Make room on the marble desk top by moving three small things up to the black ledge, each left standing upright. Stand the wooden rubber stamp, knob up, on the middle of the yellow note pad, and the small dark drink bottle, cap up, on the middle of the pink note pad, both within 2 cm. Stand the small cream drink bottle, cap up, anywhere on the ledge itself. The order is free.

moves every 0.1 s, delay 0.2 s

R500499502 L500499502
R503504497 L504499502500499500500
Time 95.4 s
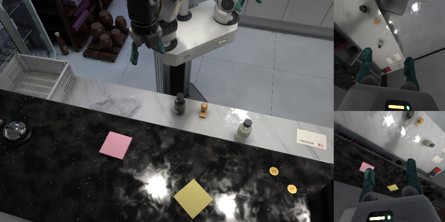C555 R485633389500600500587500550072e504619457 L566633448500600500587500550072e592616515

R506512491501498500500 L509499502500497500500
R512522483501496501500 L516500501500495500500
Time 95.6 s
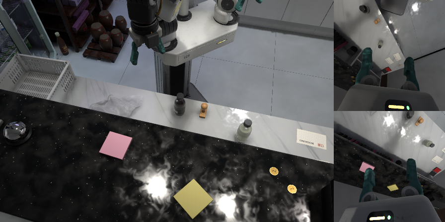C555 R486633389500600500587500550072e504619456 L567633448500600500586500550072e592616515

R518531477501493501500 L520500501500493500500
R525535476502489501500 L523500502500492500500
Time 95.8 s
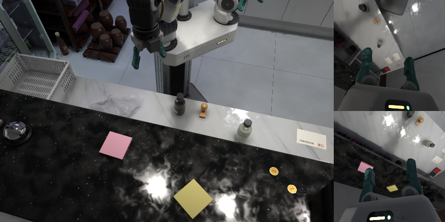C555 R487638386499600501585500552072e506621454 L569633448500600500585500553072e593616515

R531536478502484502500 L526499503500491500500
R537534482502482503500 L528499505500491500500
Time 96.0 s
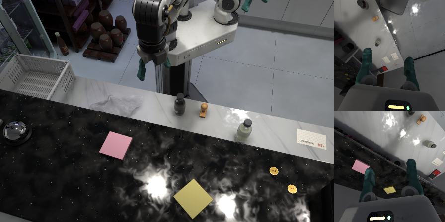C555 R492645380499600503582500558072e508623451 L574633448500600500582500558072e594617516

R542533487503481503500 L530499506500490500500
R545531491503482503500 L531500507500489500500e505500510
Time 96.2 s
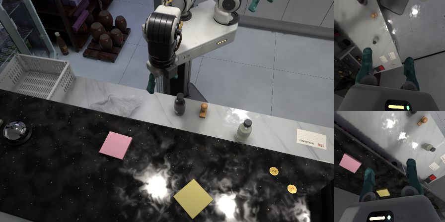C555 R499652376496600504574500567072e511626448 L579633448500600500578500563072e596617517

R547530495503483504500e525516495 L532500508500489499500
R547529498503484505500e527518496 L532499510500489499500
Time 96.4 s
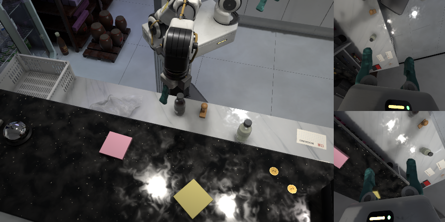C555 R508659373493600506564500576072e515629447 L586633449499600500573500569072e597617519

R547529500503486505500e527521497 L532499511500488500500
R547530503502488505500e527519499 L533499512500488500500
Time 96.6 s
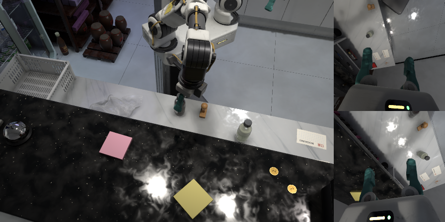C555 R517665372489599508556500583072e521632446 L592633451500600500567500574072e598617521

R545531505502489505500 L532500513500489500500
R543533509503490506500 L530500515500489499500
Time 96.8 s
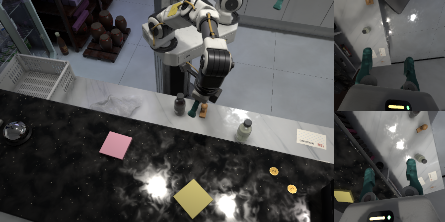C555 R527671372484598508548500588072e526636445 L599633453499600500561500579072e600617523

R541535512503492506500e526523503 L527499516500489499500
R538536516502493506500 L525499515500489500500
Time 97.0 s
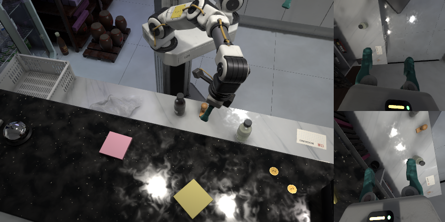C555 R536678374480597509541500591072e531640446 L605633455499600500554500584072e601618526

R534538520502494507500 L524499515500490500500
R527540526502494507500e528516519 L522500515500491500500
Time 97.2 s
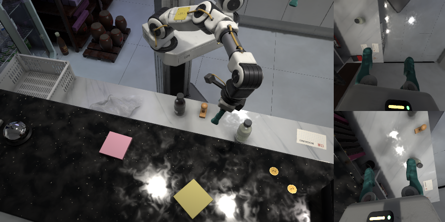C555 R544686376475596510537500593072e536644447 L611633458499600500548500588072e602618528

R520541531502496507500e527514525 L519500514500492499500
R510540536502497506500e524508531 L515499513500493499500
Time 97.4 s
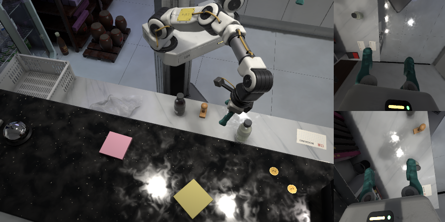C555 R550694381469595510533500594072e542647451 L616633461499600500542501591072e603618530

R501538540502497506500 L512499511500494499500
R490534543502498505500e518502539 L507499508500496500500
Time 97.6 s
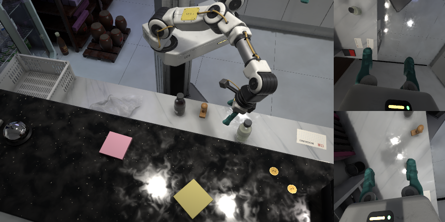C555 R553703388465593511531500595072e547649458 L620633463500600500537500593072e603619532

R483531544502498505500e516503541
R476527544501499504500
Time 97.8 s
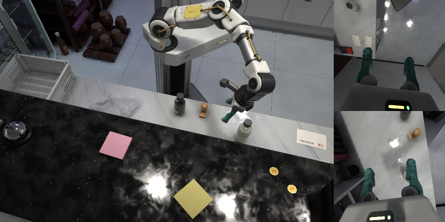C555 R552710396461591511529500596072e551649465 L622633465500600500534500594072e604619533

R471524544501499504500
R467521543501499503500
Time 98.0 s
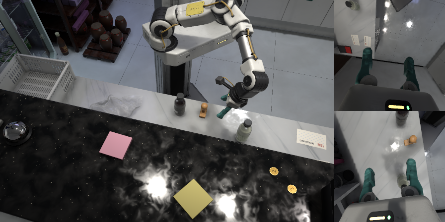C555 R548716405458590512528501596072e553649474 L622633465499600500534500594072e604619533

R465519541502498503500
R464517538502498503500
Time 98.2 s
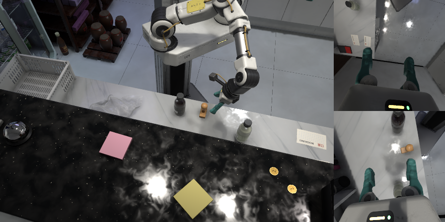C555 R542720414456589512527501596072e554647481 L622633465500600500534500594072e604619533

R465514534501498502500
R468511528501498502500e494491518
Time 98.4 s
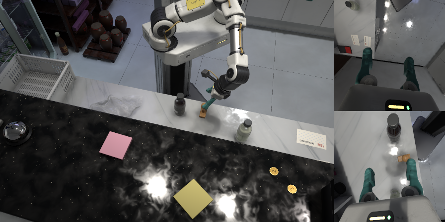C555 R535724422454588512526500597072e554646487 L622633465500600500534500594072e604619533

R471510523501498502500
R478508516
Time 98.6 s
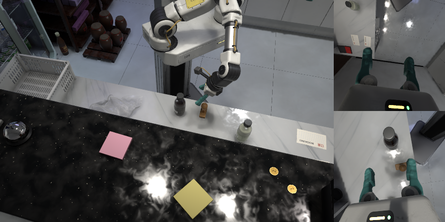C555 R529727428453588511524500597072e552644492 L622633465500600500534500594072e604619532

R484507510500499501500
R491504505500499501500
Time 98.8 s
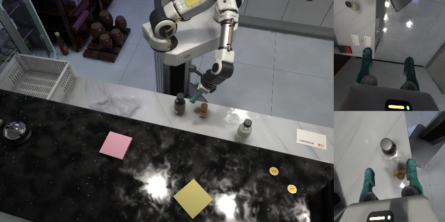C555 R524729431452587511523500597072e552644493 L622633465500600500534500594072e604619532

hold
hold
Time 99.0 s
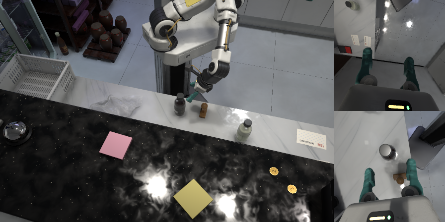C555 R522730433451587511522500597072e552644494 L622633465500600500534500594072e604619532

hold
hold
hold
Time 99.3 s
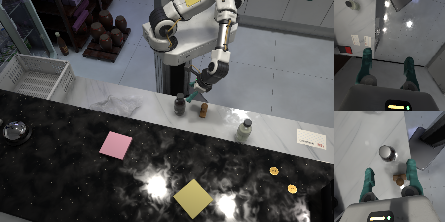C555 R522730433451587511522500598072e552644494 L622633465500600500534500594072e604619532

R498499500 L497498501
hold
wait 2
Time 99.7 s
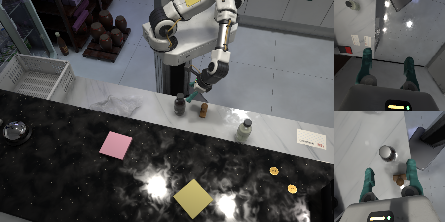C555 R522730433451587511522500598072e552644494 L621633465500600500534500594072e604619532

R491503501
R484508502
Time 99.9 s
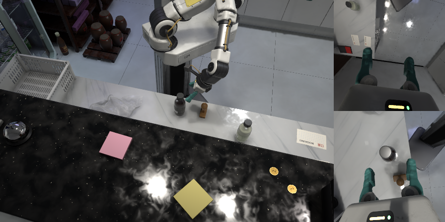C555 R522730433451587511522500598072e552644494 L621633465500600500534500594072e604619532

R479512503
R478515503
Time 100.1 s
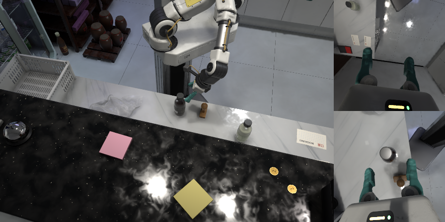C555 R519731433451587511522500597072e552644493 L621633465500600500534500594072e604619532

R481515503
R485513502500499500478
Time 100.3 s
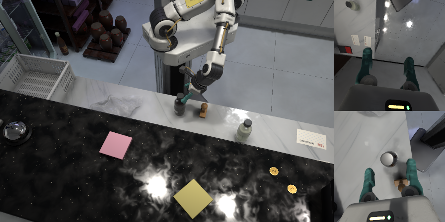C555 R515734433451587511522500597072e553645491 L621633465500600500534500594072e604619532

R490510501
R492508502
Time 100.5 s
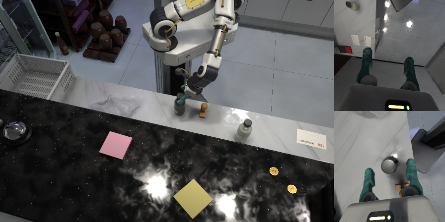C555 R512737434451587511522500598072e553646489 L621633465500600500534500594072e604619532

hold
R498501501
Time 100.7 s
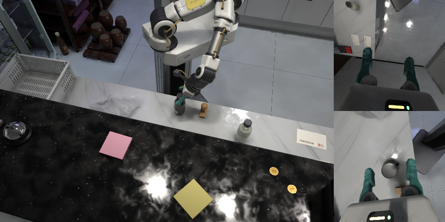C555 R510739434451587511521500598072e554646488 L621633465500600500534500594072e604619532

hold
R499500500500500500460
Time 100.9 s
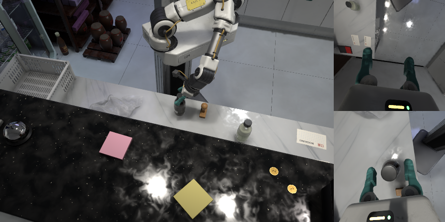C555 R510740434451587511521500598050e554647488 L621633465500600500534500594072e604619532

R499500500500500500460
R499499500500500500464
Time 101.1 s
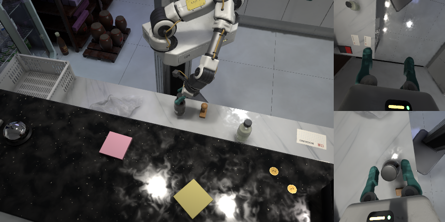C555 R510740434451587511521500598036e554647488 L621633465500600500534500594072e604619532

hold
R499496500
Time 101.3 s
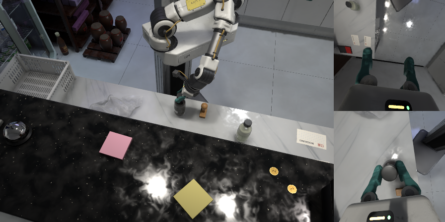C555 R510740434451586511521500598027e554647488 L621633465500600500534500594072e604619532

R499491501
R499487501
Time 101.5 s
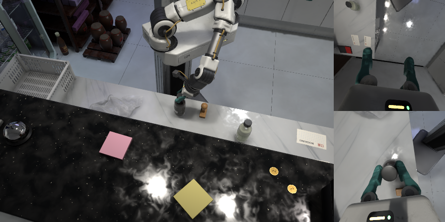C555 R510739434451586511521500598027e554647488 L621633465500600500534500594072e604619532

R499484501e494489505
R499485500
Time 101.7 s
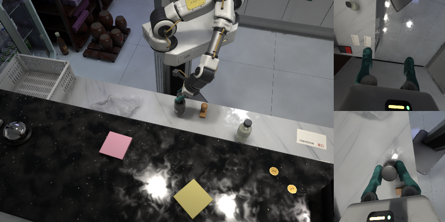C555 R510737434451587511521500598027e553645489 L621633465500600500534500594072e604619532

R499488500
R499492500
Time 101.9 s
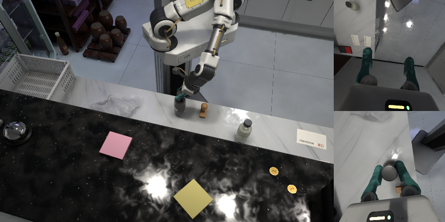C555 R510734434451587511521500598027e552643490 L621633465500600500534500594072e604619533

hold
hold
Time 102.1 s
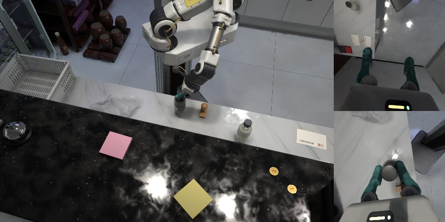C555 R510732434451587511521500598027e551642491 L621633465500600500534500594072e604619533

hold
R503492492
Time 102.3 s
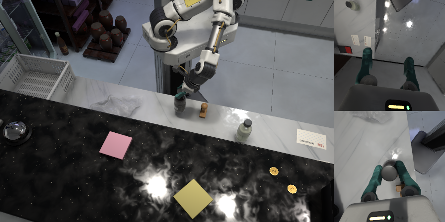C555 R510732434451586511521500598027e551642491 L621633465500600500534500594072e604619533

R507485482500498500500
R510479469500496500500e504505490
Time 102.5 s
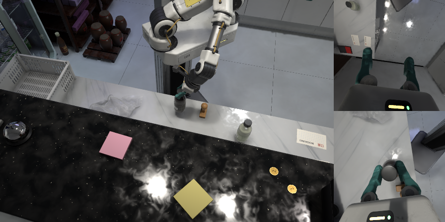C555 R510731433451586511521500598027e551642491 L621633465500600500534500594072e604619533

R512476460499495499500e506511484
R513474453499495499500e506512478
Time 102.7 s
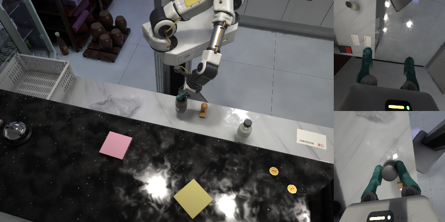C555 R512727428451586510519500598027e552643489 L621633465500600500534500594072e604619533

R513474451499495500500e507516474
R513473450499495500500e505514471
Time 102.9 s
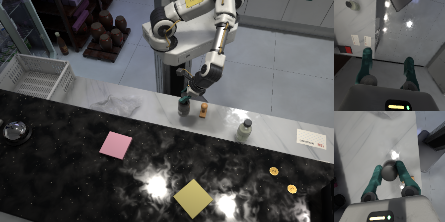C555 R515722418451587508516500599027e553645485 L621633465500600500534500594072e604619533

R514472451499494500500e500509469
R515470452499494500500e498509469
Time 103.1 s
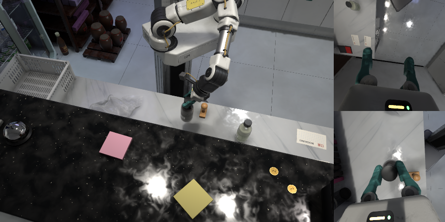C555 R518717408450587507513500599027e554648479 L621633465500600500534500594072e604619533

R517468454499494500500e498511470
R519465459500493499500
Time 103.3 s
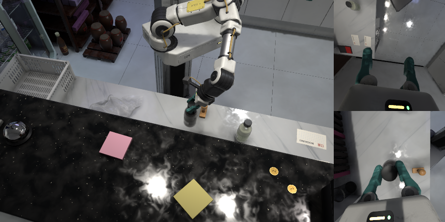C555 R521711398450586505509500600027e554650473 L621633465500600500534500594072e604619533

R521461462500492499500
R521457466499491500500e491504474
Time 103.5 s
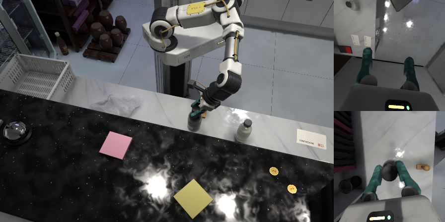C555 R525705389450586503504499600027e553651467 L621633465500600500534500594072e604619533

R521454471499491500500e490503476
R519451477499490500500
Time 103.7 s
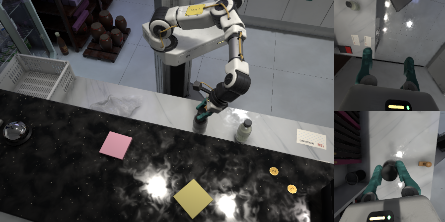C555 R529696382450587500498499600027e551652462 L621633465500600500534500594072e604619533

R517447481499489499500
R513444485499488499500
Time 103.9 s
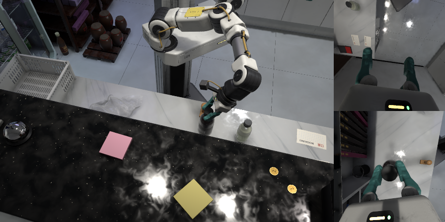C555 R533687377450586496492499600027e548651457 L621633465500600500534500594072e604619533

R507443488500487499500
R497443490500485500500
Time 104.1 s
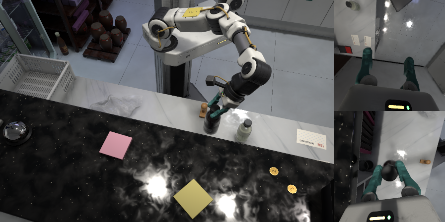C555 R537676374451587492484500599027e544649453 L621633465500600500534500594072e604619533

R488444491499484500500
R476448491499483500500
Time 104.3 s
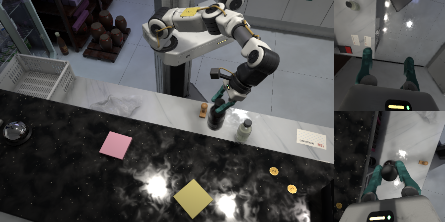C555 R537665372452587488474499597027e540646450 L621633465500600500534500594072e604619533

R465455491499483500500
R456464489500483500500
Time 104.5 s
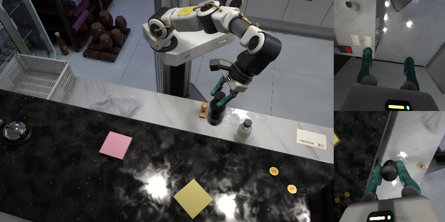C555 R533654370453587482463500593027e535642448 L621633465500600500534500594072e604619533

R451472487500484500500e486489497
R447480484499485500500e486494494
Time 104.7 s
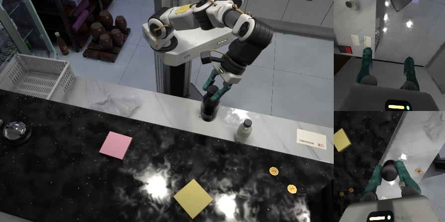C555 R525647368456587476452500588027e532638449 L621633465500600500534500594072e604619533

R446487483499487500500e484494493
R446492482499487500500
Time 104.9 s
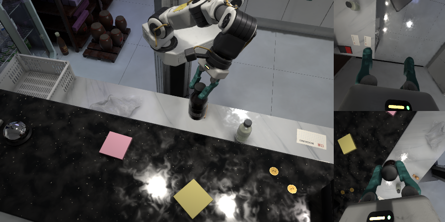C555 R514642364459587472443500582027e529636448 L621633465500600500534500594072e604619533

R445495482500488500500
R445499481500488500500
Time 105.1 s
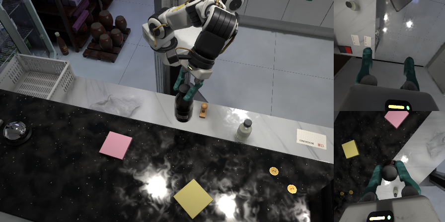C555 R503641361462587468436500577027e525635446 L621633465500600500534500594072e604619533

R445501480499489500500
R446505479499489500500
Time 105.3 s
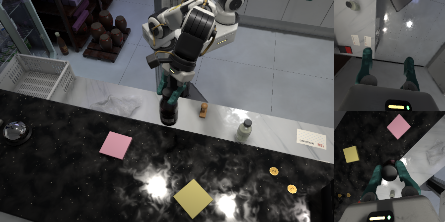C555 R492641357464587466430499571027e520634443 L621633465500600500534500594072e604619533

R448507479499490500500
R451510480500490500500
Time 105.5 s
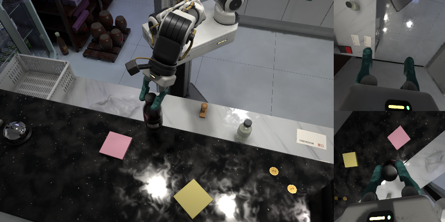C555 R481642353467587463425500566027e513634440 L621633465500600500534500594072e604619533

R456511482500491500500
R464511485499492500500
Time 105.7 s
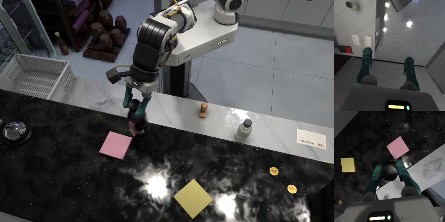C555 R471644348469587461421500561027e506636436 L621633465500600500534500594072e604619533

R473511488499494499500
R483510492499495499500
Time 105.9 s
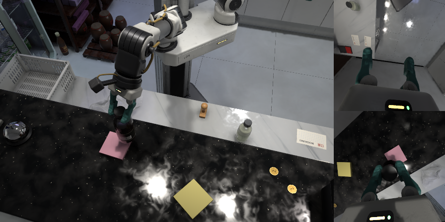C555 R463646345472587459417499556027e499638433 L621633465500600500534500594072e604619533

R491509496500496500500
R497504500
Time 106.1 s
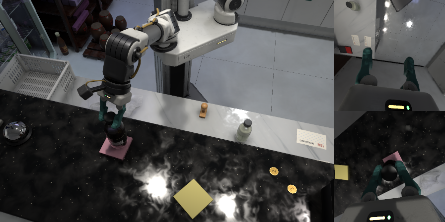C555 R459649343474587458415500553027e494639432 L621633465500600500534500594072e604619533

R499501502
hold
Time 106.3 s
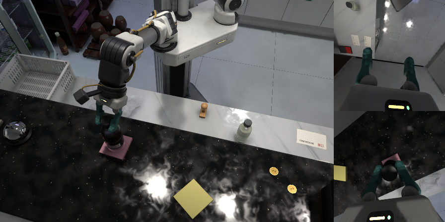C555 R458650342474587457414500551027e494640432 L621633465500600500534500594072e604619533

hold
hold
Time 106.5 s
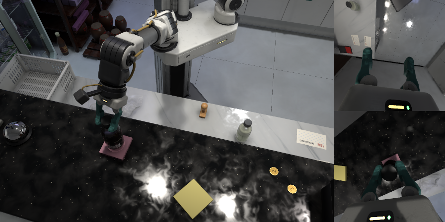C555 R458650342474586457414500551027e494640432 L621633465500600500534500594072e604619533

R499499501500500500500
hold
hold
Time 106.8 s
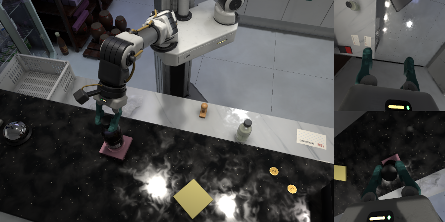C555 R458650342474586457414500551027e494640432 L621633465500600500534500594072e604619533

hold
R500498502
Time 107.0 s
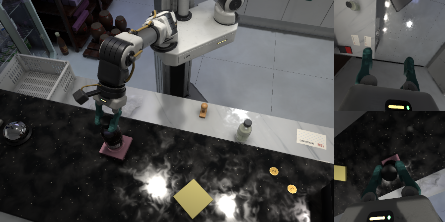C555 R458650342474586457414500551027e494640432 L621633465500600500534500594072e604619533

hold
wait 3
R501499502500500500521
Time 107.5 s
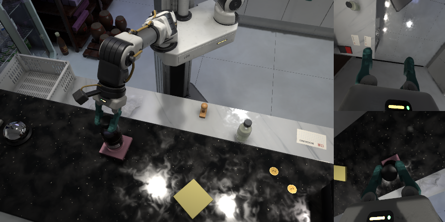C555 R458650342474586457414500551027e494640432 L621633465500600500534500594072e604619533

hold
hold
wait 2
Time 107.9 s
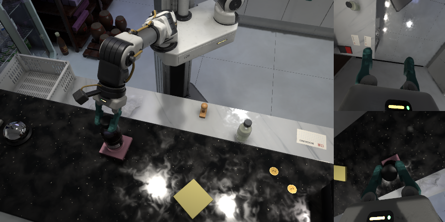C555 R458650342474586457414500551033e494640432 L621633465500600500534500594072e604619533

hold
R503495505499499500524
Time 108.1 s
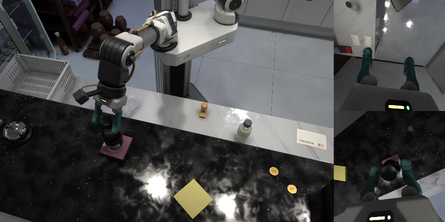C555 R458650342474587457414500551048e494640432 L621633465500600500534500594072e604619533

R508488511498498501500
R517485519495497503500
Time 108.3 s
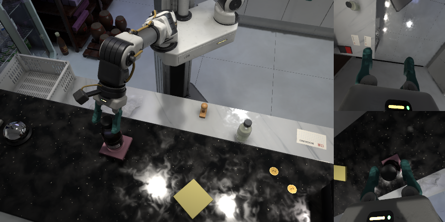C555 R458650342474587457414500551052e495639432 L621633465500600500534500594072e604619533

R528490527493495504500
R536501532492493504500
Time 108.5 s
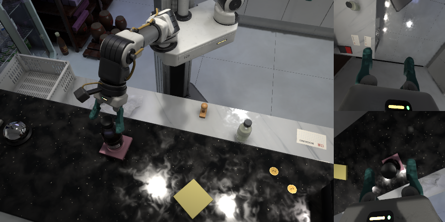C555 R460647344474585455413500550072e502635436 L621633465500600500534500594072e604619533

R541513532491492504500
R542524529491492505500
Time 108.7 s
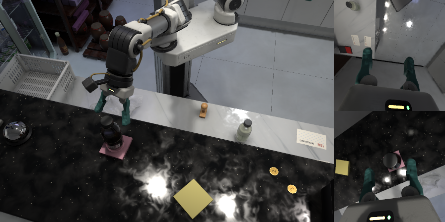C555 R466646350474582449411501546072e514629446 L621633465500600500534500594072e604619533

R541532525491493505500
R540536522491494504500
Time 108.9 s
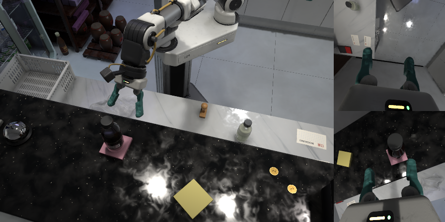C555 R474649356475578442409501541072e523625457 L621633465500600500534500594072e604619533

R539539520491495503500
R538541519492495503500
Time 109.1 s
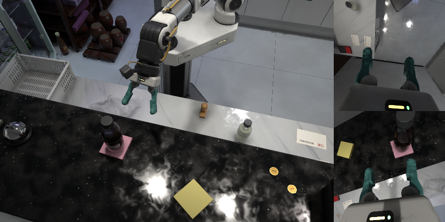C555 R482656360475573436407500536072e530625466 L621633465500600500534500594072e604619532

R536542518492496503500
R534543517492496502500
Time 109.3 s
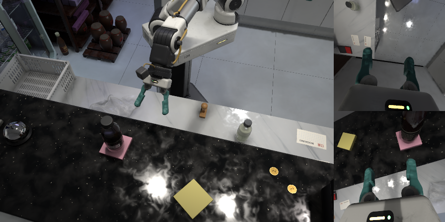C555 R490664364476568430406500533072e534625474 L621633465500600500534500594072e604619533

R532544517493497502500
R532545518493498502500
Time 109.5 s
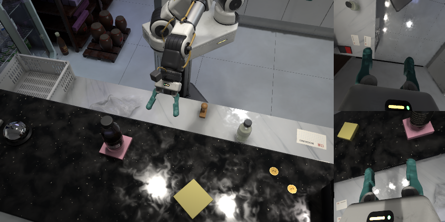C555 R498672367477563426405500530072e536626479 L621633465500600500534500594072e604619533

R531544519493498502500
R530544521493499502500e492494502
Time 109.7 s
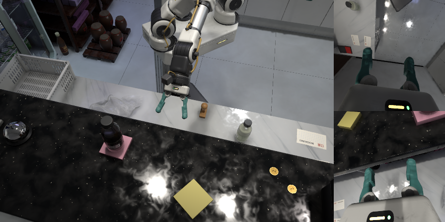C555 R505682370477559422404500528072e536626482 L621633465500600500534500594072e604619533

R528543523494499501500e499500498
R527543525494500501500e512509499
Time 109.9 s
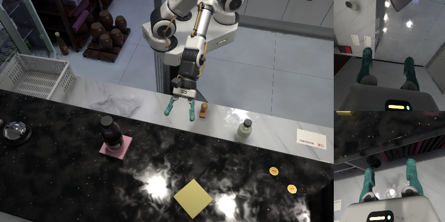C555 R511691374478555419404500527072e534624483 L621633465500600500534500594072e604619533

R527542528494500501500
R526541531495501501500
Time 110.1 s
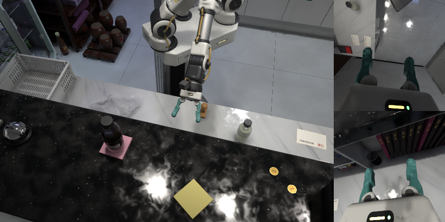C555 R517700378477551417404500527072e536626483 L621633465500600500534500594072e604619533

R524540534496502501500
R522538538496502501500
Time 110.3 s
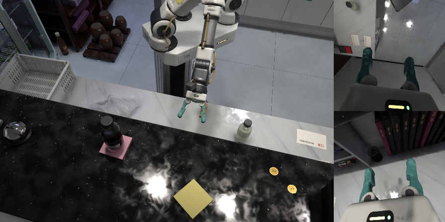C555 R523708384476547415404500527072e541630484 L621633465500600500534500594072e604619533

R520535541496502501500
R518532544497503501500
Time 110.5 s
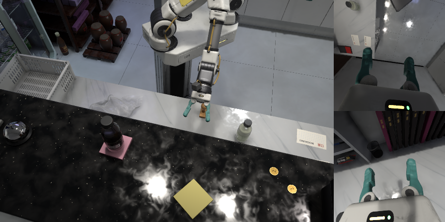C555 R528716391475544414404500529072e547636489 L621633465500600500534500594072e604619533

R516530547498504501500
R513527548499504501500
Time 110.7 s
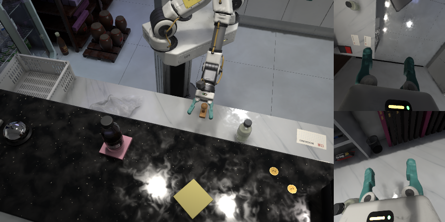C555 R532723399473541413405500530072e550641494 L621633465500600500534500594072e604619533

R511524547499504501500
R509520542499503500500
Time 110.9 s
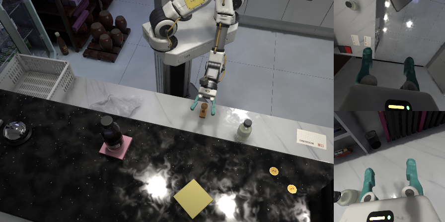C555 R535729409470539413405500532072e551644498 L621633465500600500534500594072e604619533

R507517535499503500500
R504514526499502500500e502512515
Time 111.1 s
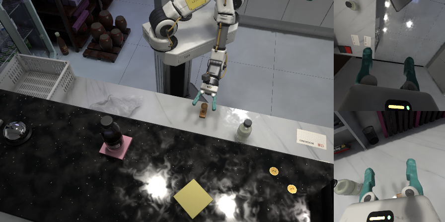C555 R538734418468538413406500535072e552645501 L621633465500600500534500594072e604619532

R503512517499501500500e503514515
R501509509e502512512
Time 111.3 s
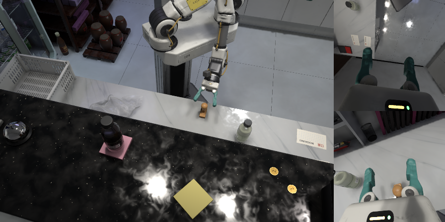C555 R539737425466537413407500536072e552648504 L621633465500600500534500594072e604619532

R500505504500500500500
hold
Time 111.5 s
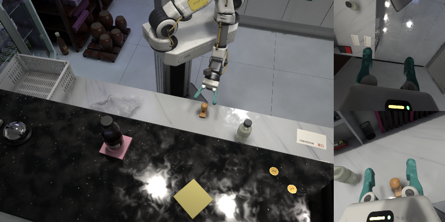C555 R539740428466536413407500537072e553650507 L621633465500600500534500594072e604619533

hold
hold
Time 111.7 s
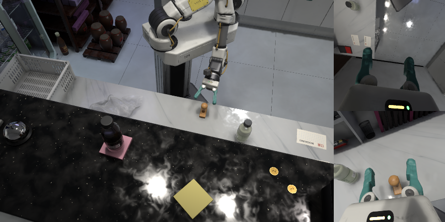C555 R540741429466536413407500536072e553651507 L621633465500600500534500594072e604619532

hold
R500511501
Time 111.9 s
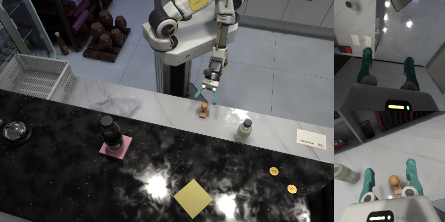C555 R540741429466536413407500536072e553651507 L621633465500600500534500594072e604619532

R501522502
R500528500e512526494
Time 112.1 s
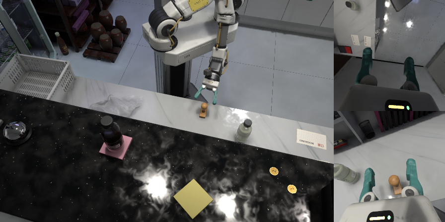C555 R540741429466536413407500536072e553652507 L621633465500600500534500594072e604619532

R498526498500500500479e510524493
R497522497e508520492
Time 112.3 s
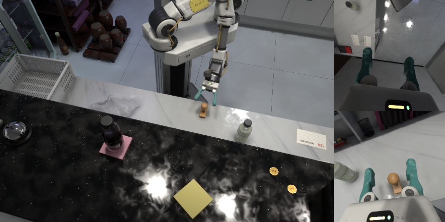C555 R540746429466536413407500537072e556658506 L621633465500600500534500594072e604619533

R497516498e505514494
R498508499e503506495
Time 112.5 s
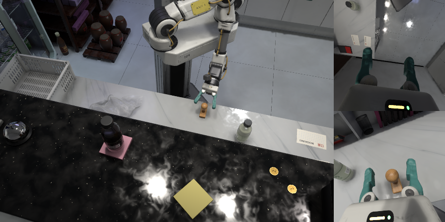C555 R540752428466536413407500537072e558662505 L622633465500600500534501594072e604619532

hold
hold
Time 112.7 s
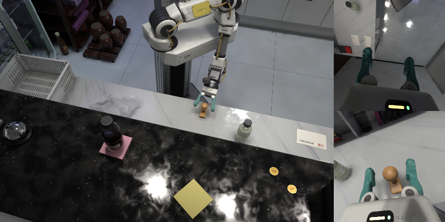C555 R539755428466536413407500537052e558664504 L621633465500600500534500594072e604619532

R499499500500500500460
R499499500500500500460
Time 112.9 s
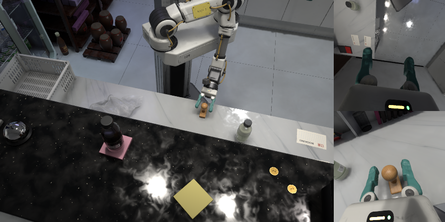C555 R540755428466536413407500537051e558664503 L621633465500600500534500594072e604619532

R499499500500500499463
hold
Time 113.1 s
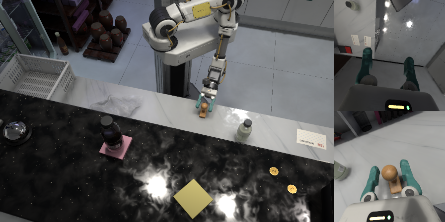C555 R540755428466536413407500537026e558664503 L621633465500600500534500594072e604619532

R499498500
R499493500
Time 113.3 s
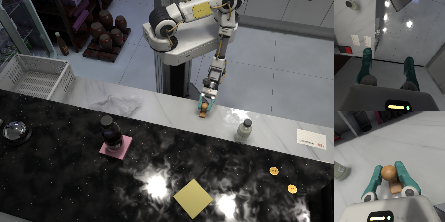C555 R540755428466536413407500537024e558664503 L621633465500600500534500594072e604619532

R499486500e496490506
R499481501e493487512
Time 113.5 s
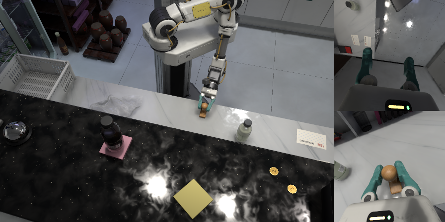C555 R540754428466536413407500536023e558663504 L621633465500600500534500594072e604619532

R498480501
R498484501
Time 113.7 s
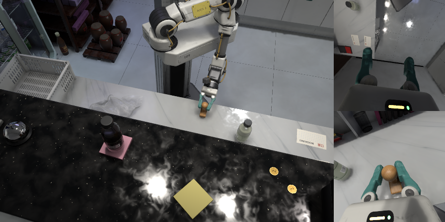C555 R540751428466536413407500536023e557660506 L622633465500600500534500594072e604619533

R499488500
hold
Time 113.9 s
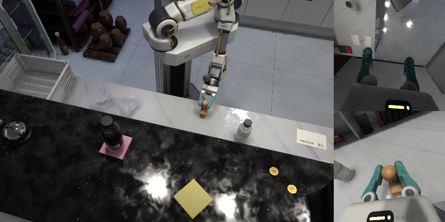C555 R540748428466537413407500536023e555657507 L621633465500600500534500594072e604619532

R499497500
hold
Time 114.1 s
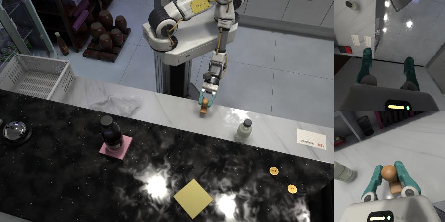C555 R540746428466536413407500536023e555656507 L621633465500600500534500594072e604619532

hold
R500490493
R501480484500499500500
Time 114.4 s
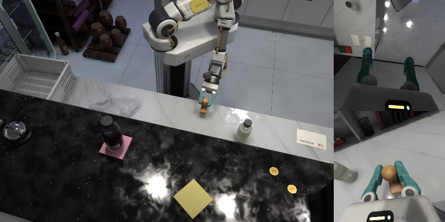C555 R540745428466536413407500536023e555656507 L621633465500600500534500594072e604619532

R502469475500497500500
R501462469500496500500
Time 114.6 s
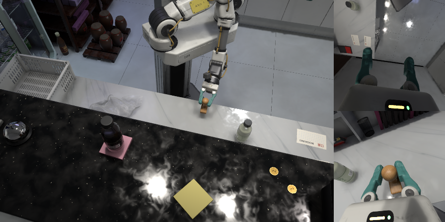C555 R540743426466536413407500536023e554653505 L621633465500600500534500594072e604619532

R501456466499495500500
R500453464499494500500
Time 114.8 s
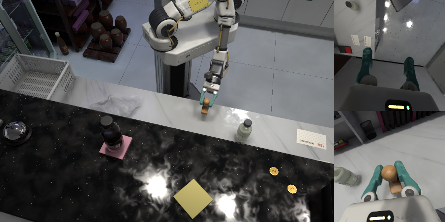C555 R541737420468537413406500534023e552648504 L621633465500600500534500594072e604619532

R500452464499492500500
R500451465499492500500
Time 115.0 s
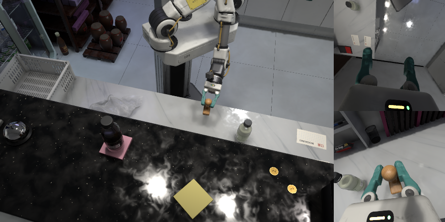C555 R541728413471537412405500531023e549642502 L621633465500600500534500594072e604619532

R501450467499492500500
R501449468499492500500
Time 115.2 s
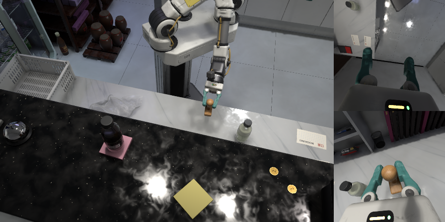C555 R541718406476537410403500526023e546636500 L621633465500600500534500594072e604619532

R502449468499492500500
R503449469499492500500e475477492
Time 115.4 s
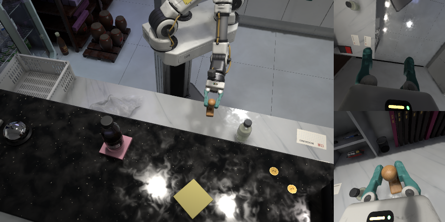C555 R541708399480537409402500521023e540630498 L621633465500600500534500594072e604619533

R503448468499492500500e475479491
R503448468499492500500e476482491
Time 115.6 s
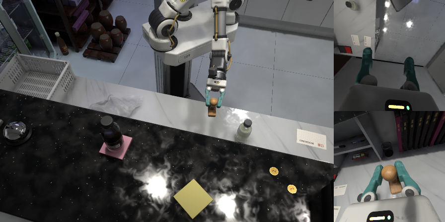C555 R542699393485537408401500516023e535625496 L621633465500600500534500594072e604619533

R501449467499492500500e479485489
R501450466499492500500e485490489
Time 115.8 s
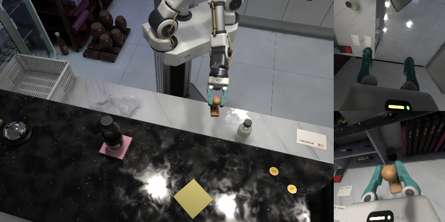C555 R542688386490537408401500510023e530622495 L621633465500600500534500594072e604619533

R499451464499493499500e494495487
R498455462499494499500e496497481
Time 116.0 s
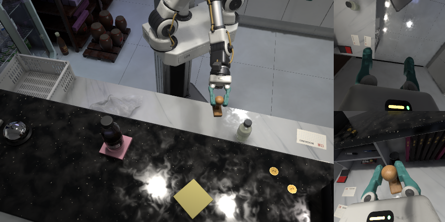C555 R543679379495537407400499505023e527619492 L621633465500600500534500594072e604619533

R495460457499496500500e489494470
R493465454500496500500e478492459
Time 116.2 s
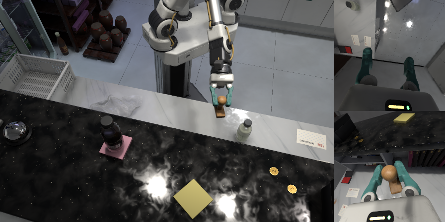C555 R542669372500537407400500500023e527619489 L621633465500600500534500594072e604619533

R489471451
R486476450499498499500
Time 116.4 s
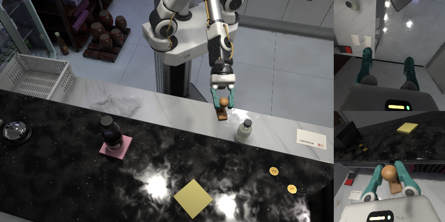C555 R541662363501536407400499498023e523617481 L621633465500600500534501594072e604619533

R483482448
R482489447
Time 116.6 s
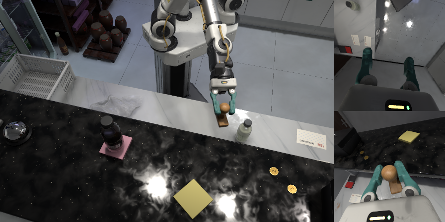C555 R539657353503537407400499497023e518617472 L621633465500600500534501594072e604619533

R479495446
R477501446
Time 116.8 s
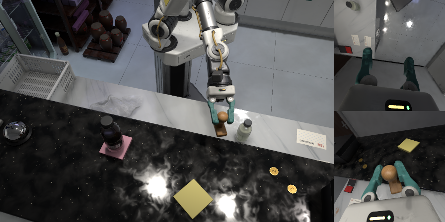C555 R535654342503536407400499496023e515619463 L621633465500600499534501594072e604619533

R476506446500500499500
R476510448
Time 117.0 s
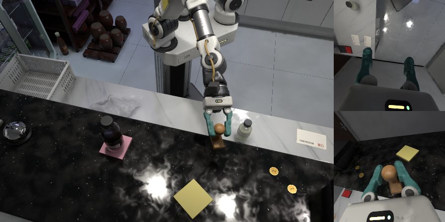C555 R531653331503536407400499496023e511623453 L621633465500600500534501594072e604619533

R476513452500501499500
R478516456
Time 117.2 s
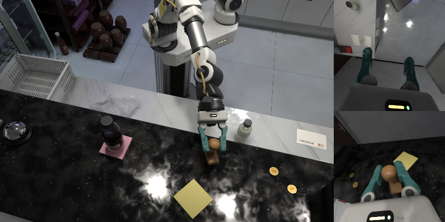C555 R526654320503536407400499496023e506629443 L621633465500600500534501594072e604619533

R481518464
R485518473
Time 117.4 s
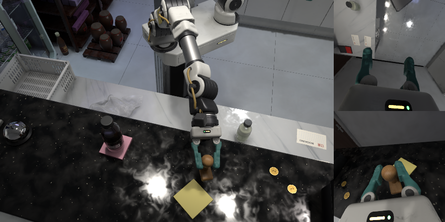C555 R521657311502536407400499497023e503638434 L621633465500600500534500594072e604619533

R490516484
R495514492
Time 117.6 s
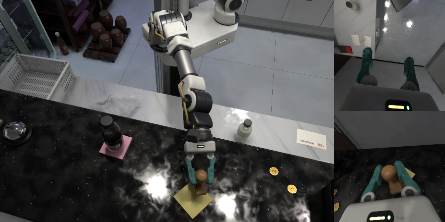C555 R518660303502536407400499497023e501646428 L621633465500600500534500594072e604619533

R498509498
hold
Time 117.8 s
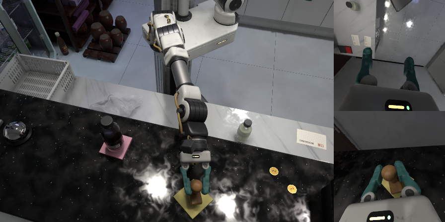C555 R516664300502536407400499497023e500651426 L621633465500600500534500594072e604619533

R500501502
hold
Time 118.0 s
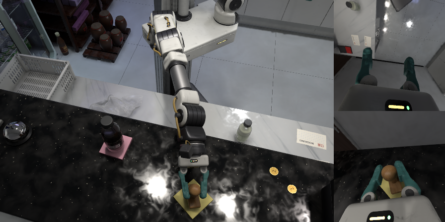C555 R515665300503536407400500497023e500652426 L621633465500600500534500594072e604619533

hold
R500501501500500500522
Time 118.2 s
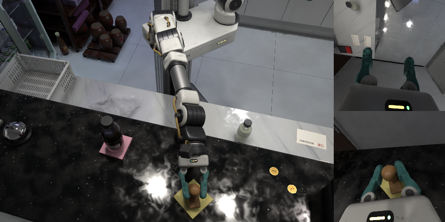C555 R515665300503536407400500497023e500652426 L621633465500600500534500594072e604619533

hold
hold
hold
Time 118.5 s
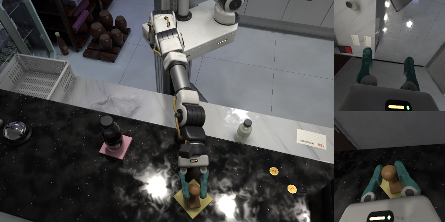C555 R515665300503536407400500497024e500652425 L621633465500600500534500594072e604619533

hold
hold
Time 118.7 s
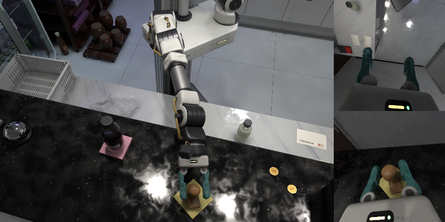C555 R516665300503536407400500497045e500652425 L621633465500600500534500594072e604619533

R502496507500500500526
R504492517501501500500
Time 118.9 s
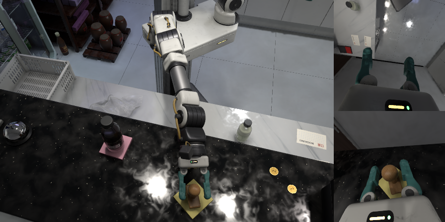C555 R516665300503536407400500497045e501652425 L621633465500600500534500594072e604619533

R510490529502502500500
R518493540504503500500
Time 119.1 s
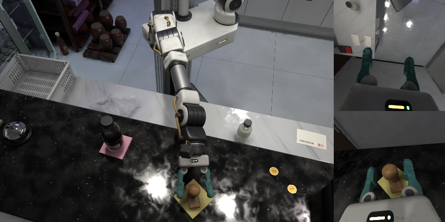C555 R517664302502536407400500497071e501647428 L621633465500600500534500594072e604619533

R527497547505504500500
R533501548505504500500
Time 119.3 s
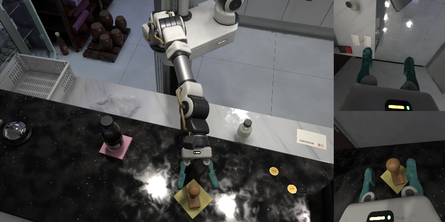C555 R520663309501538408400500499071e504638434 L621633465500600500534500594072e604619533

R536505547505505500500
R538508546505505500500
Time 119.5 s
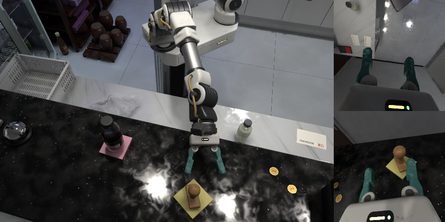C555 R526663318498541409400500502071e509631442 L621633465500600500534500594072e604619533

R539509545505504500500
R540510545505504500500
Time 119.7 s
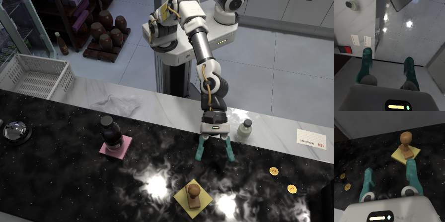C555 R534665327496544410400500505071e515627448 L621633465500600500534500594072e604619533

R540511545504504500500
R539513546503504500500e520496525
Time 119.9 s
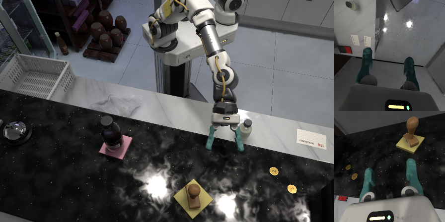C555 R542666336494547412400500507071e518625454 L621633465500600500534500594072e604619533

R537516545502503500500
R536519545502503500500
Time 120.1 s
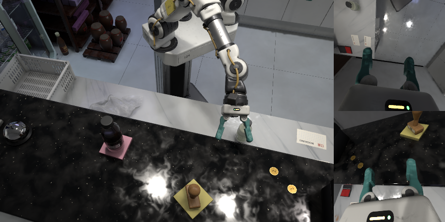C555 R549669345491548413400500510071e522624459 L621633465500600500534500594072e604619533

R534522545502503500500
R532526545501503500500
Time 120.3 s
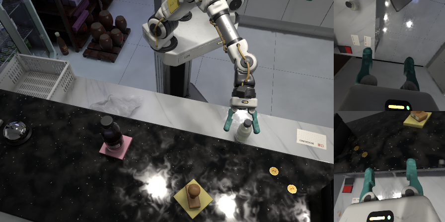C555 R557673353490549414401500512071e525623464 L621633465500600500534500594072e604619533

R529530544
R526533543500502500500
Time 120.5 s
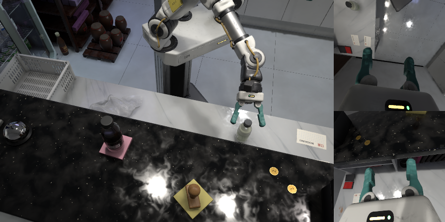C555 R564678362488550414401500514071e528623467 L621633465500600500534500594072e604619533

R524536542
R522540540500502500500
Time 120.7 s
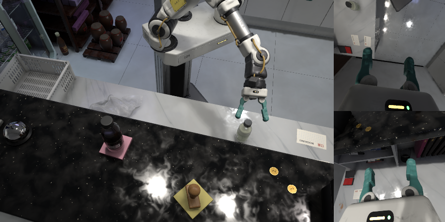C555 R569684370488550414401500515071e531624471 L621633465500600500534500594072e604619533

R519543537
R516546534
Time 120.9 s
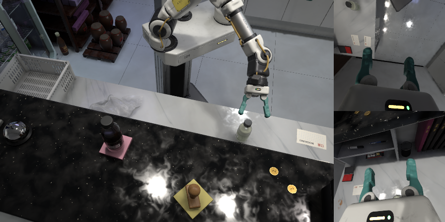C555 R574692378487550414401501516071e535627473 L621633465500600500534500594072e604619533

R512546530501501500500
R509547525501502500500
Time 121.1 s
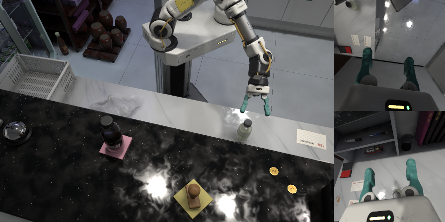C555 R578701385486549414401500516071e540630476 L621633465500600500534500594072e604619533

R507544519
R505538513
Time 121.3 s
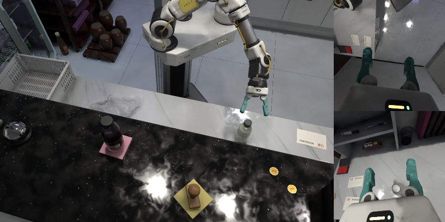C555 R580711390485550415402500518071e544635477 L621633465500600500534500594072e604619533

R502529508
R500521504501500500500
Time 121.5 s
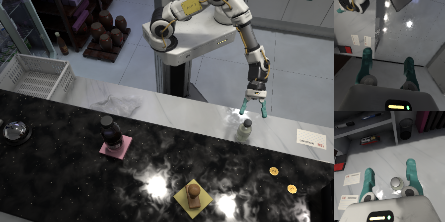C555 R581719393484550415402500518071e548639478 L622633465500600500534500594072e604619533

R499514502
hold
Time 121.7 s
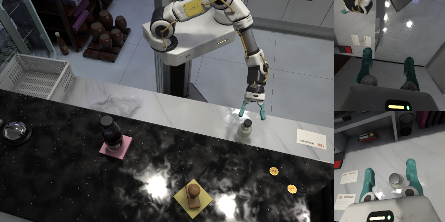C555 R582724394484550415402500518071e550642478 L621633465500600500534500594072e604619533

hold
hold
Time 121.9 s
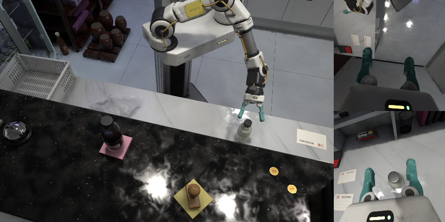C555 R582726394484550415402500518071e551643477 L621633465500600500534500594072e604619533

hold
hold
hold
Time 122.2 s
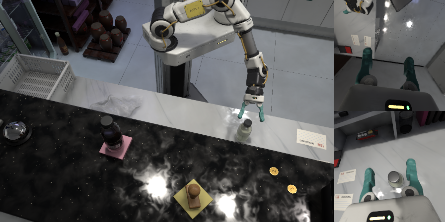C555 R582726394484551415402500518071e551643477 L621633465500600500534500594072e604619533

R498509501
R498518502
R498523501
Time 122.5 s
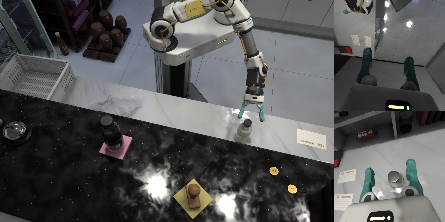C555 R582727394484551415402500518071e551644477 L621633465500600500534500594072e604619533

R499522499500500500479
R498518498
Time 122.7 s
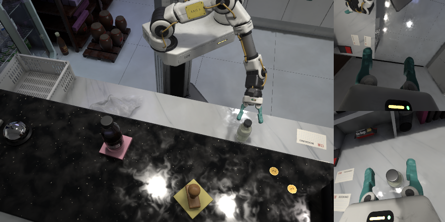C555 R582732395484551415402500518071e553647477 L621633465500600500534500594072e604619533

R498512498
R498506499
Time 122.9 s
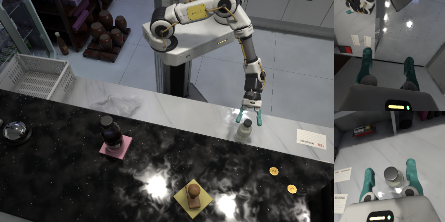C555 R582736394484551415402500518071e555651477 L621633465500600500534500594072e604619533

hold
hold
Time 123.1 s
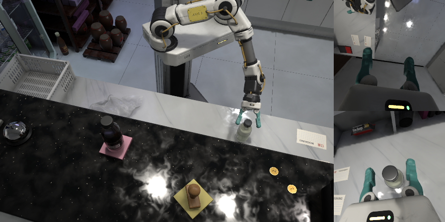C555 R581738394484551415402500518051e555652476 L621633465500600500534500594072e604619533

R498499500500500500460
R498499500500500500460
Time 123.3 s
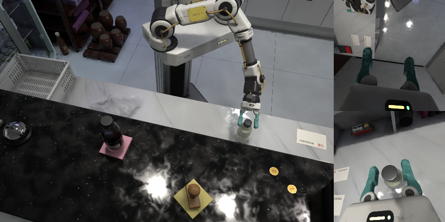C555 R581738394484551415402500518050e555652476 L621633465500600500534500594072e604619533

R498499500500500499463
hold
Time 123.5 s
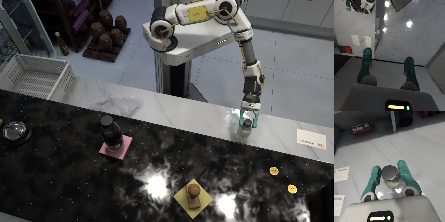C555 R581738394484551415402500518026e555652476 L621633465500600500534500594072e604619533

R499498500
R499494500
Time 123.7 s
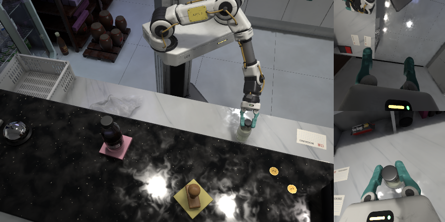C555 R581738394484551415402500518025e555652476 L621633465500600500534500594072e604619533

R499488500
R499484501
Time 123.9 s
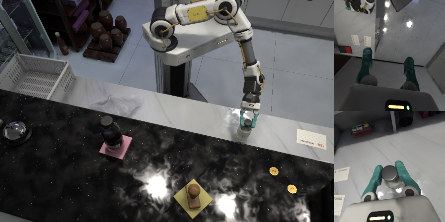C555 R581737393484551415402500518025e555651476 L621633465500600500534500594072e604619533

R499483501
R499485501
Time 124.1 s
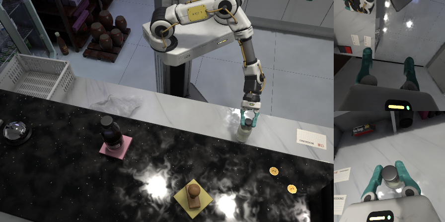C555 R581734393484551415402500518025e554649477 L621633465500600500534500594072e604619533

R499489500
R499494500
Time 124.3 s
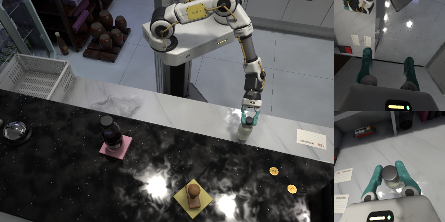C555 R581731394484551415402500518025e553647477 L621633465500600500534500594072e604619533

hold
hold
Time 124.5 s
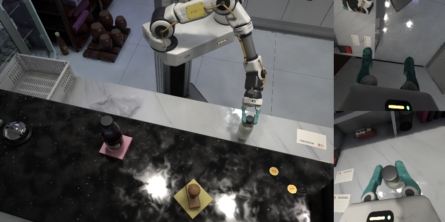C555 R581730394484551415402500518025e553646477 L621633465500600500534500594072e604619533

R499488497
R500477492
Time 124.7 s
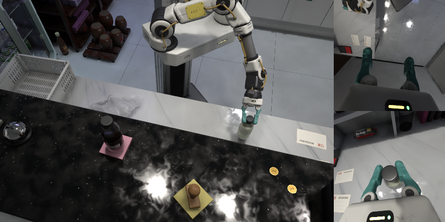C555 R581730393484551415402500518025e553646477 L621633465500600500534500594072e604619533

R500465485500499500500
R500459479500498500500
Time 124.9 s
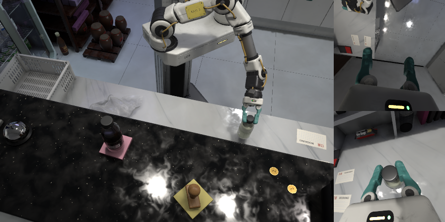C555 R582726392484551415402500518025e551644476 L622633465500600500534500594072e604619533

R499453474499497500500
R498451472499497500500
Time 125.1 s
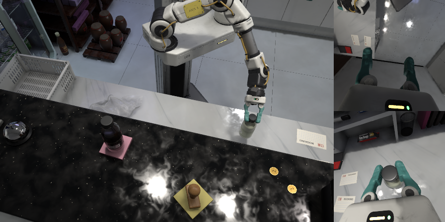C555 R582719388485551415401500517025e548640475 L621633465500600500534500594072e604619533

R498449472
R498449473500497500500
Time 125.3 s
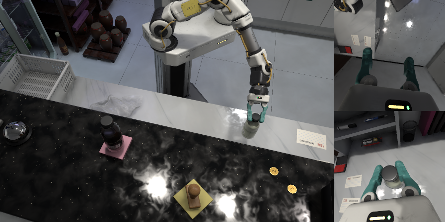C555 R582709382487551415401500515025e544636473 L621633465500600500534500594072e604619533

R497448475500497499500
R497448477500497499500
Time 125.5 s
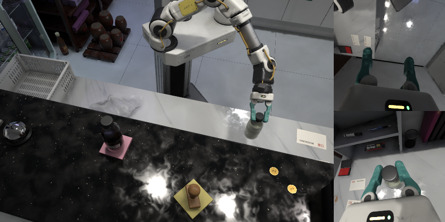C555 R581699377488551415401500514025e541632470 L621633465500600500534500594072e604619533

R496447480499497500500
R495446482499496500500
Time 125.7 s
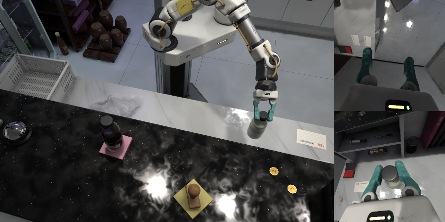C555 R581689372490551415401500511025e536629468 L621633465500600500534500594072e604619533

R494445484499496500500
R493445486500496500500
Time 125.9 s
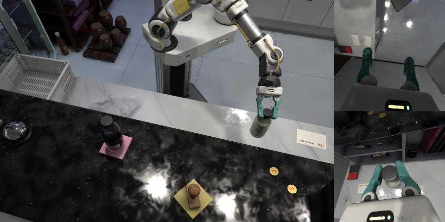C555 R580678368492551414400500509025e533627467 L621633465500600500534500594072e604619533

R491445485500496500500
R490447484500495499500
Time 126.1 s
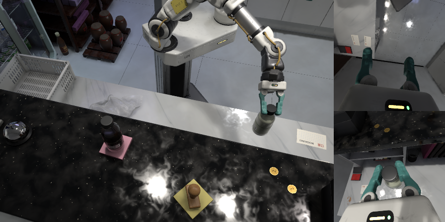C555 R579667365494551414400500506025e529625466 L621633465500600500534500594072e604619533

R486449480499494499500
R483454475499494500500
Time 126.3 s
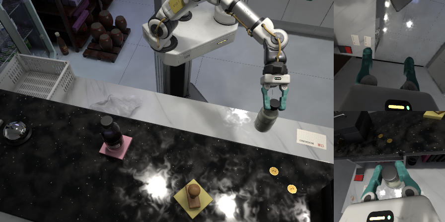C555 R577657362497551414400500503025e526623465 L621633465500600500534500594072e604619533

R479464466499494500500
R477475458500494500500
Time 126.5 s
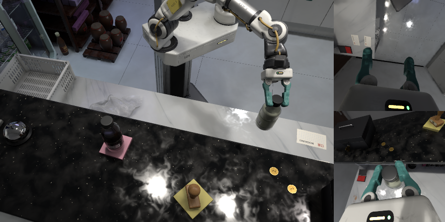C555 R574648357501551414400500499025e523623462 L621633465500600500534500594072e604619533

R476488453499494500500
R477498451499494500500
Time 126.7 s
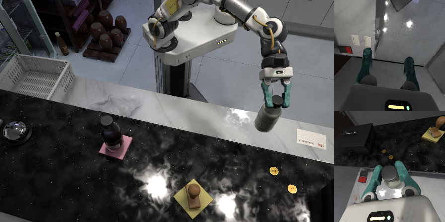C555 R570642349504551414400500495025e522625457 L621633465500600500534501594072e604619533

R480507455499495500500
R482512460500495499500
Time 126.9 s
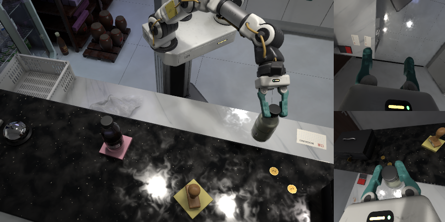C555 R565642339507551414400500491025e520629450 L621633465500600500534500594072e604619533

R486515468
R489516476499497500500
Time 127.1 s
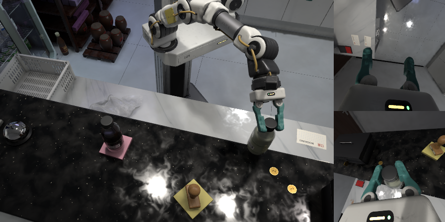C555 R562644330510551415401500488025e519635442 L621633465500600500534500594072e604619533

R494515486
R497511494
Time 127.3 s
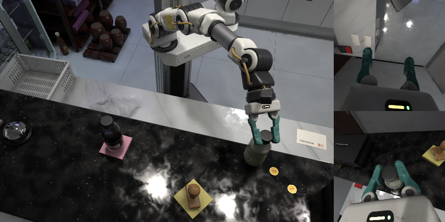C555 R559647325512551415401500486025e519640438 L621633465500600500534500594072e604619533

R499506499500499500500
hold
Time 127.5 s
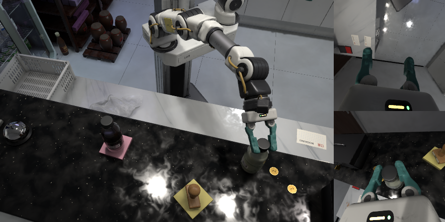C555 R558650323513550415401500485025e518641437 L621633465500600500534500594072e604619533

R499500502
hold
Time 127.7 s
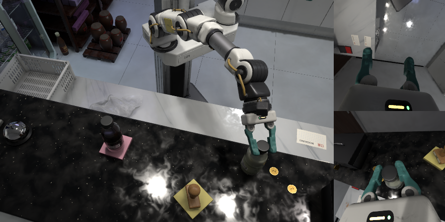C555 R558650323513550415401500485025e518641436 L621633465500600500534500594072e604619533

hold
R499501502500500500521
hold
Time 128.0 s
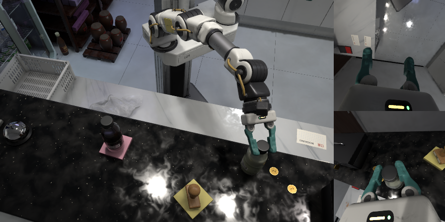C555 R558650323513550415401500485025e518641436 L621633465500600500534500594072e604619533

hold
R499500501
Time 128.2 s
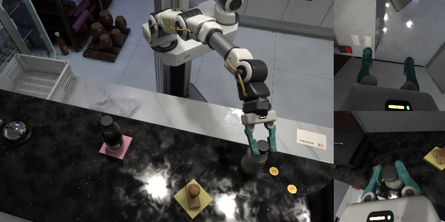C555 R558650323513550415401500484028e518641437 L621633465500600500534500594072e604619533

hold
hold
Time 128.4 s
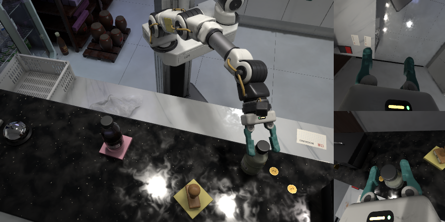C555 R558651323513550415401500484046e518641437 L621633465500600500534500594072e604619533

R498494504500500500525
R498486508
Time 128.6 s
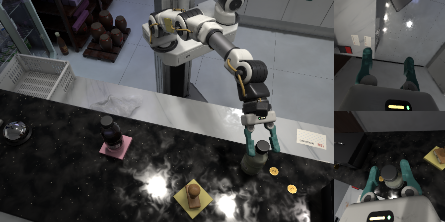C555 R559651323513550415401500484046e518641436 L621633465500600500534500594072e604619533

R497477515
R496470523
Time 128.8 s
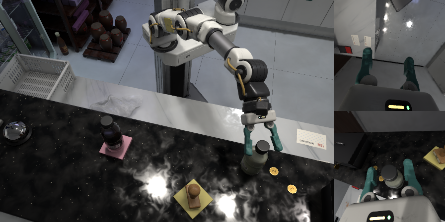C555 R558649324513551415401500485071e518640437 L621633465500600500534500594072e604619533

R494467529
R494469532
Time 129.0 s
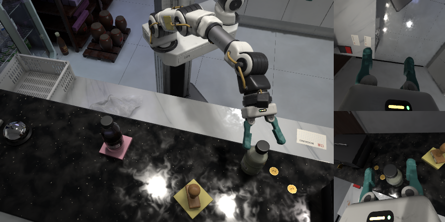C555 R558643327513550415401500485071e517635441 L621633465500600500534500594072e604619533

R494474530
R494479527
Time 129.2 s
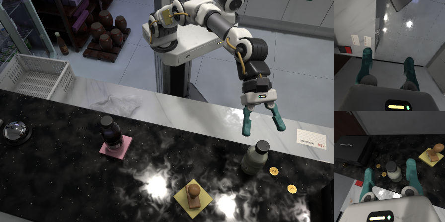C555 R557637334513550414401500484071e515629446 L621633465500600500534500594072e604619533

R495485521
R496489517
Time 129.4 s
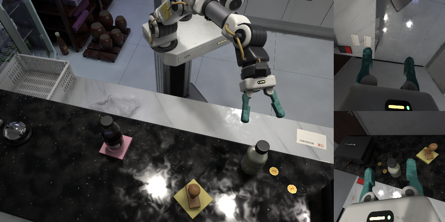C555 R556632339513550414401500484071e513624451 L621633465500600500534500594072e604619533

R497493511
hold
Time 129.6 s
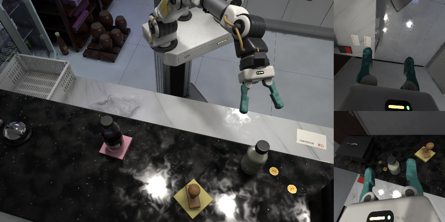C555 R555630343513550415401500484071e512622454 L621633465500600500534500594072e604619533

hold
hold
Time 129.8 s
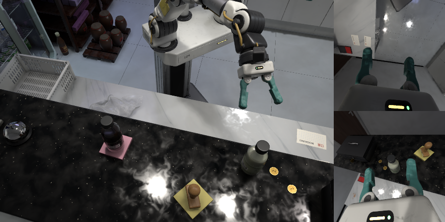C555 R555629344513550415401500484071e511621455 L621633465500600500534500594072e604619533

R499499501
hold
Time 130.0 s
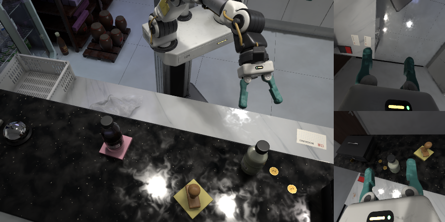C555 R555629344513550415401500484071e511621455 L621633465500600500534500594072e604619533

hold
hold
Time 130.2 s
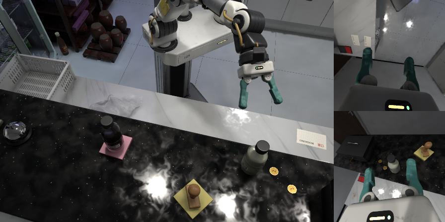C555 R555629344513550415401500484071e511621455 L621633465500600500534500594072e604619533

hold
hold
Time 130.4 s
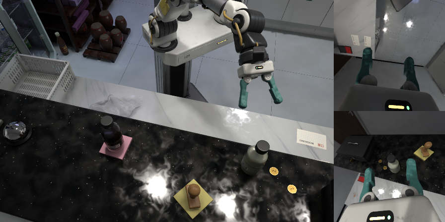C555 R555629344513550415401500484071e511621455 L621633465500600500534500594072e604619533

hold
hold
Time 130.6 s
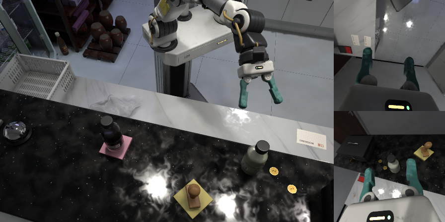C555 R555629344513550415401500484071e511621455 L621633465500600500534500594072e604619533

hold
hold
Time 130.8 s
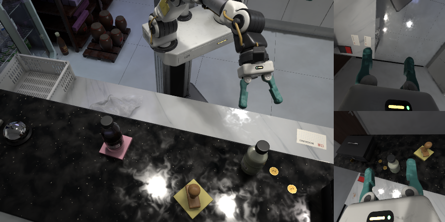C555 R555629344513550415401500484071e511621455 L621633465500600500534500594072e604619533

done
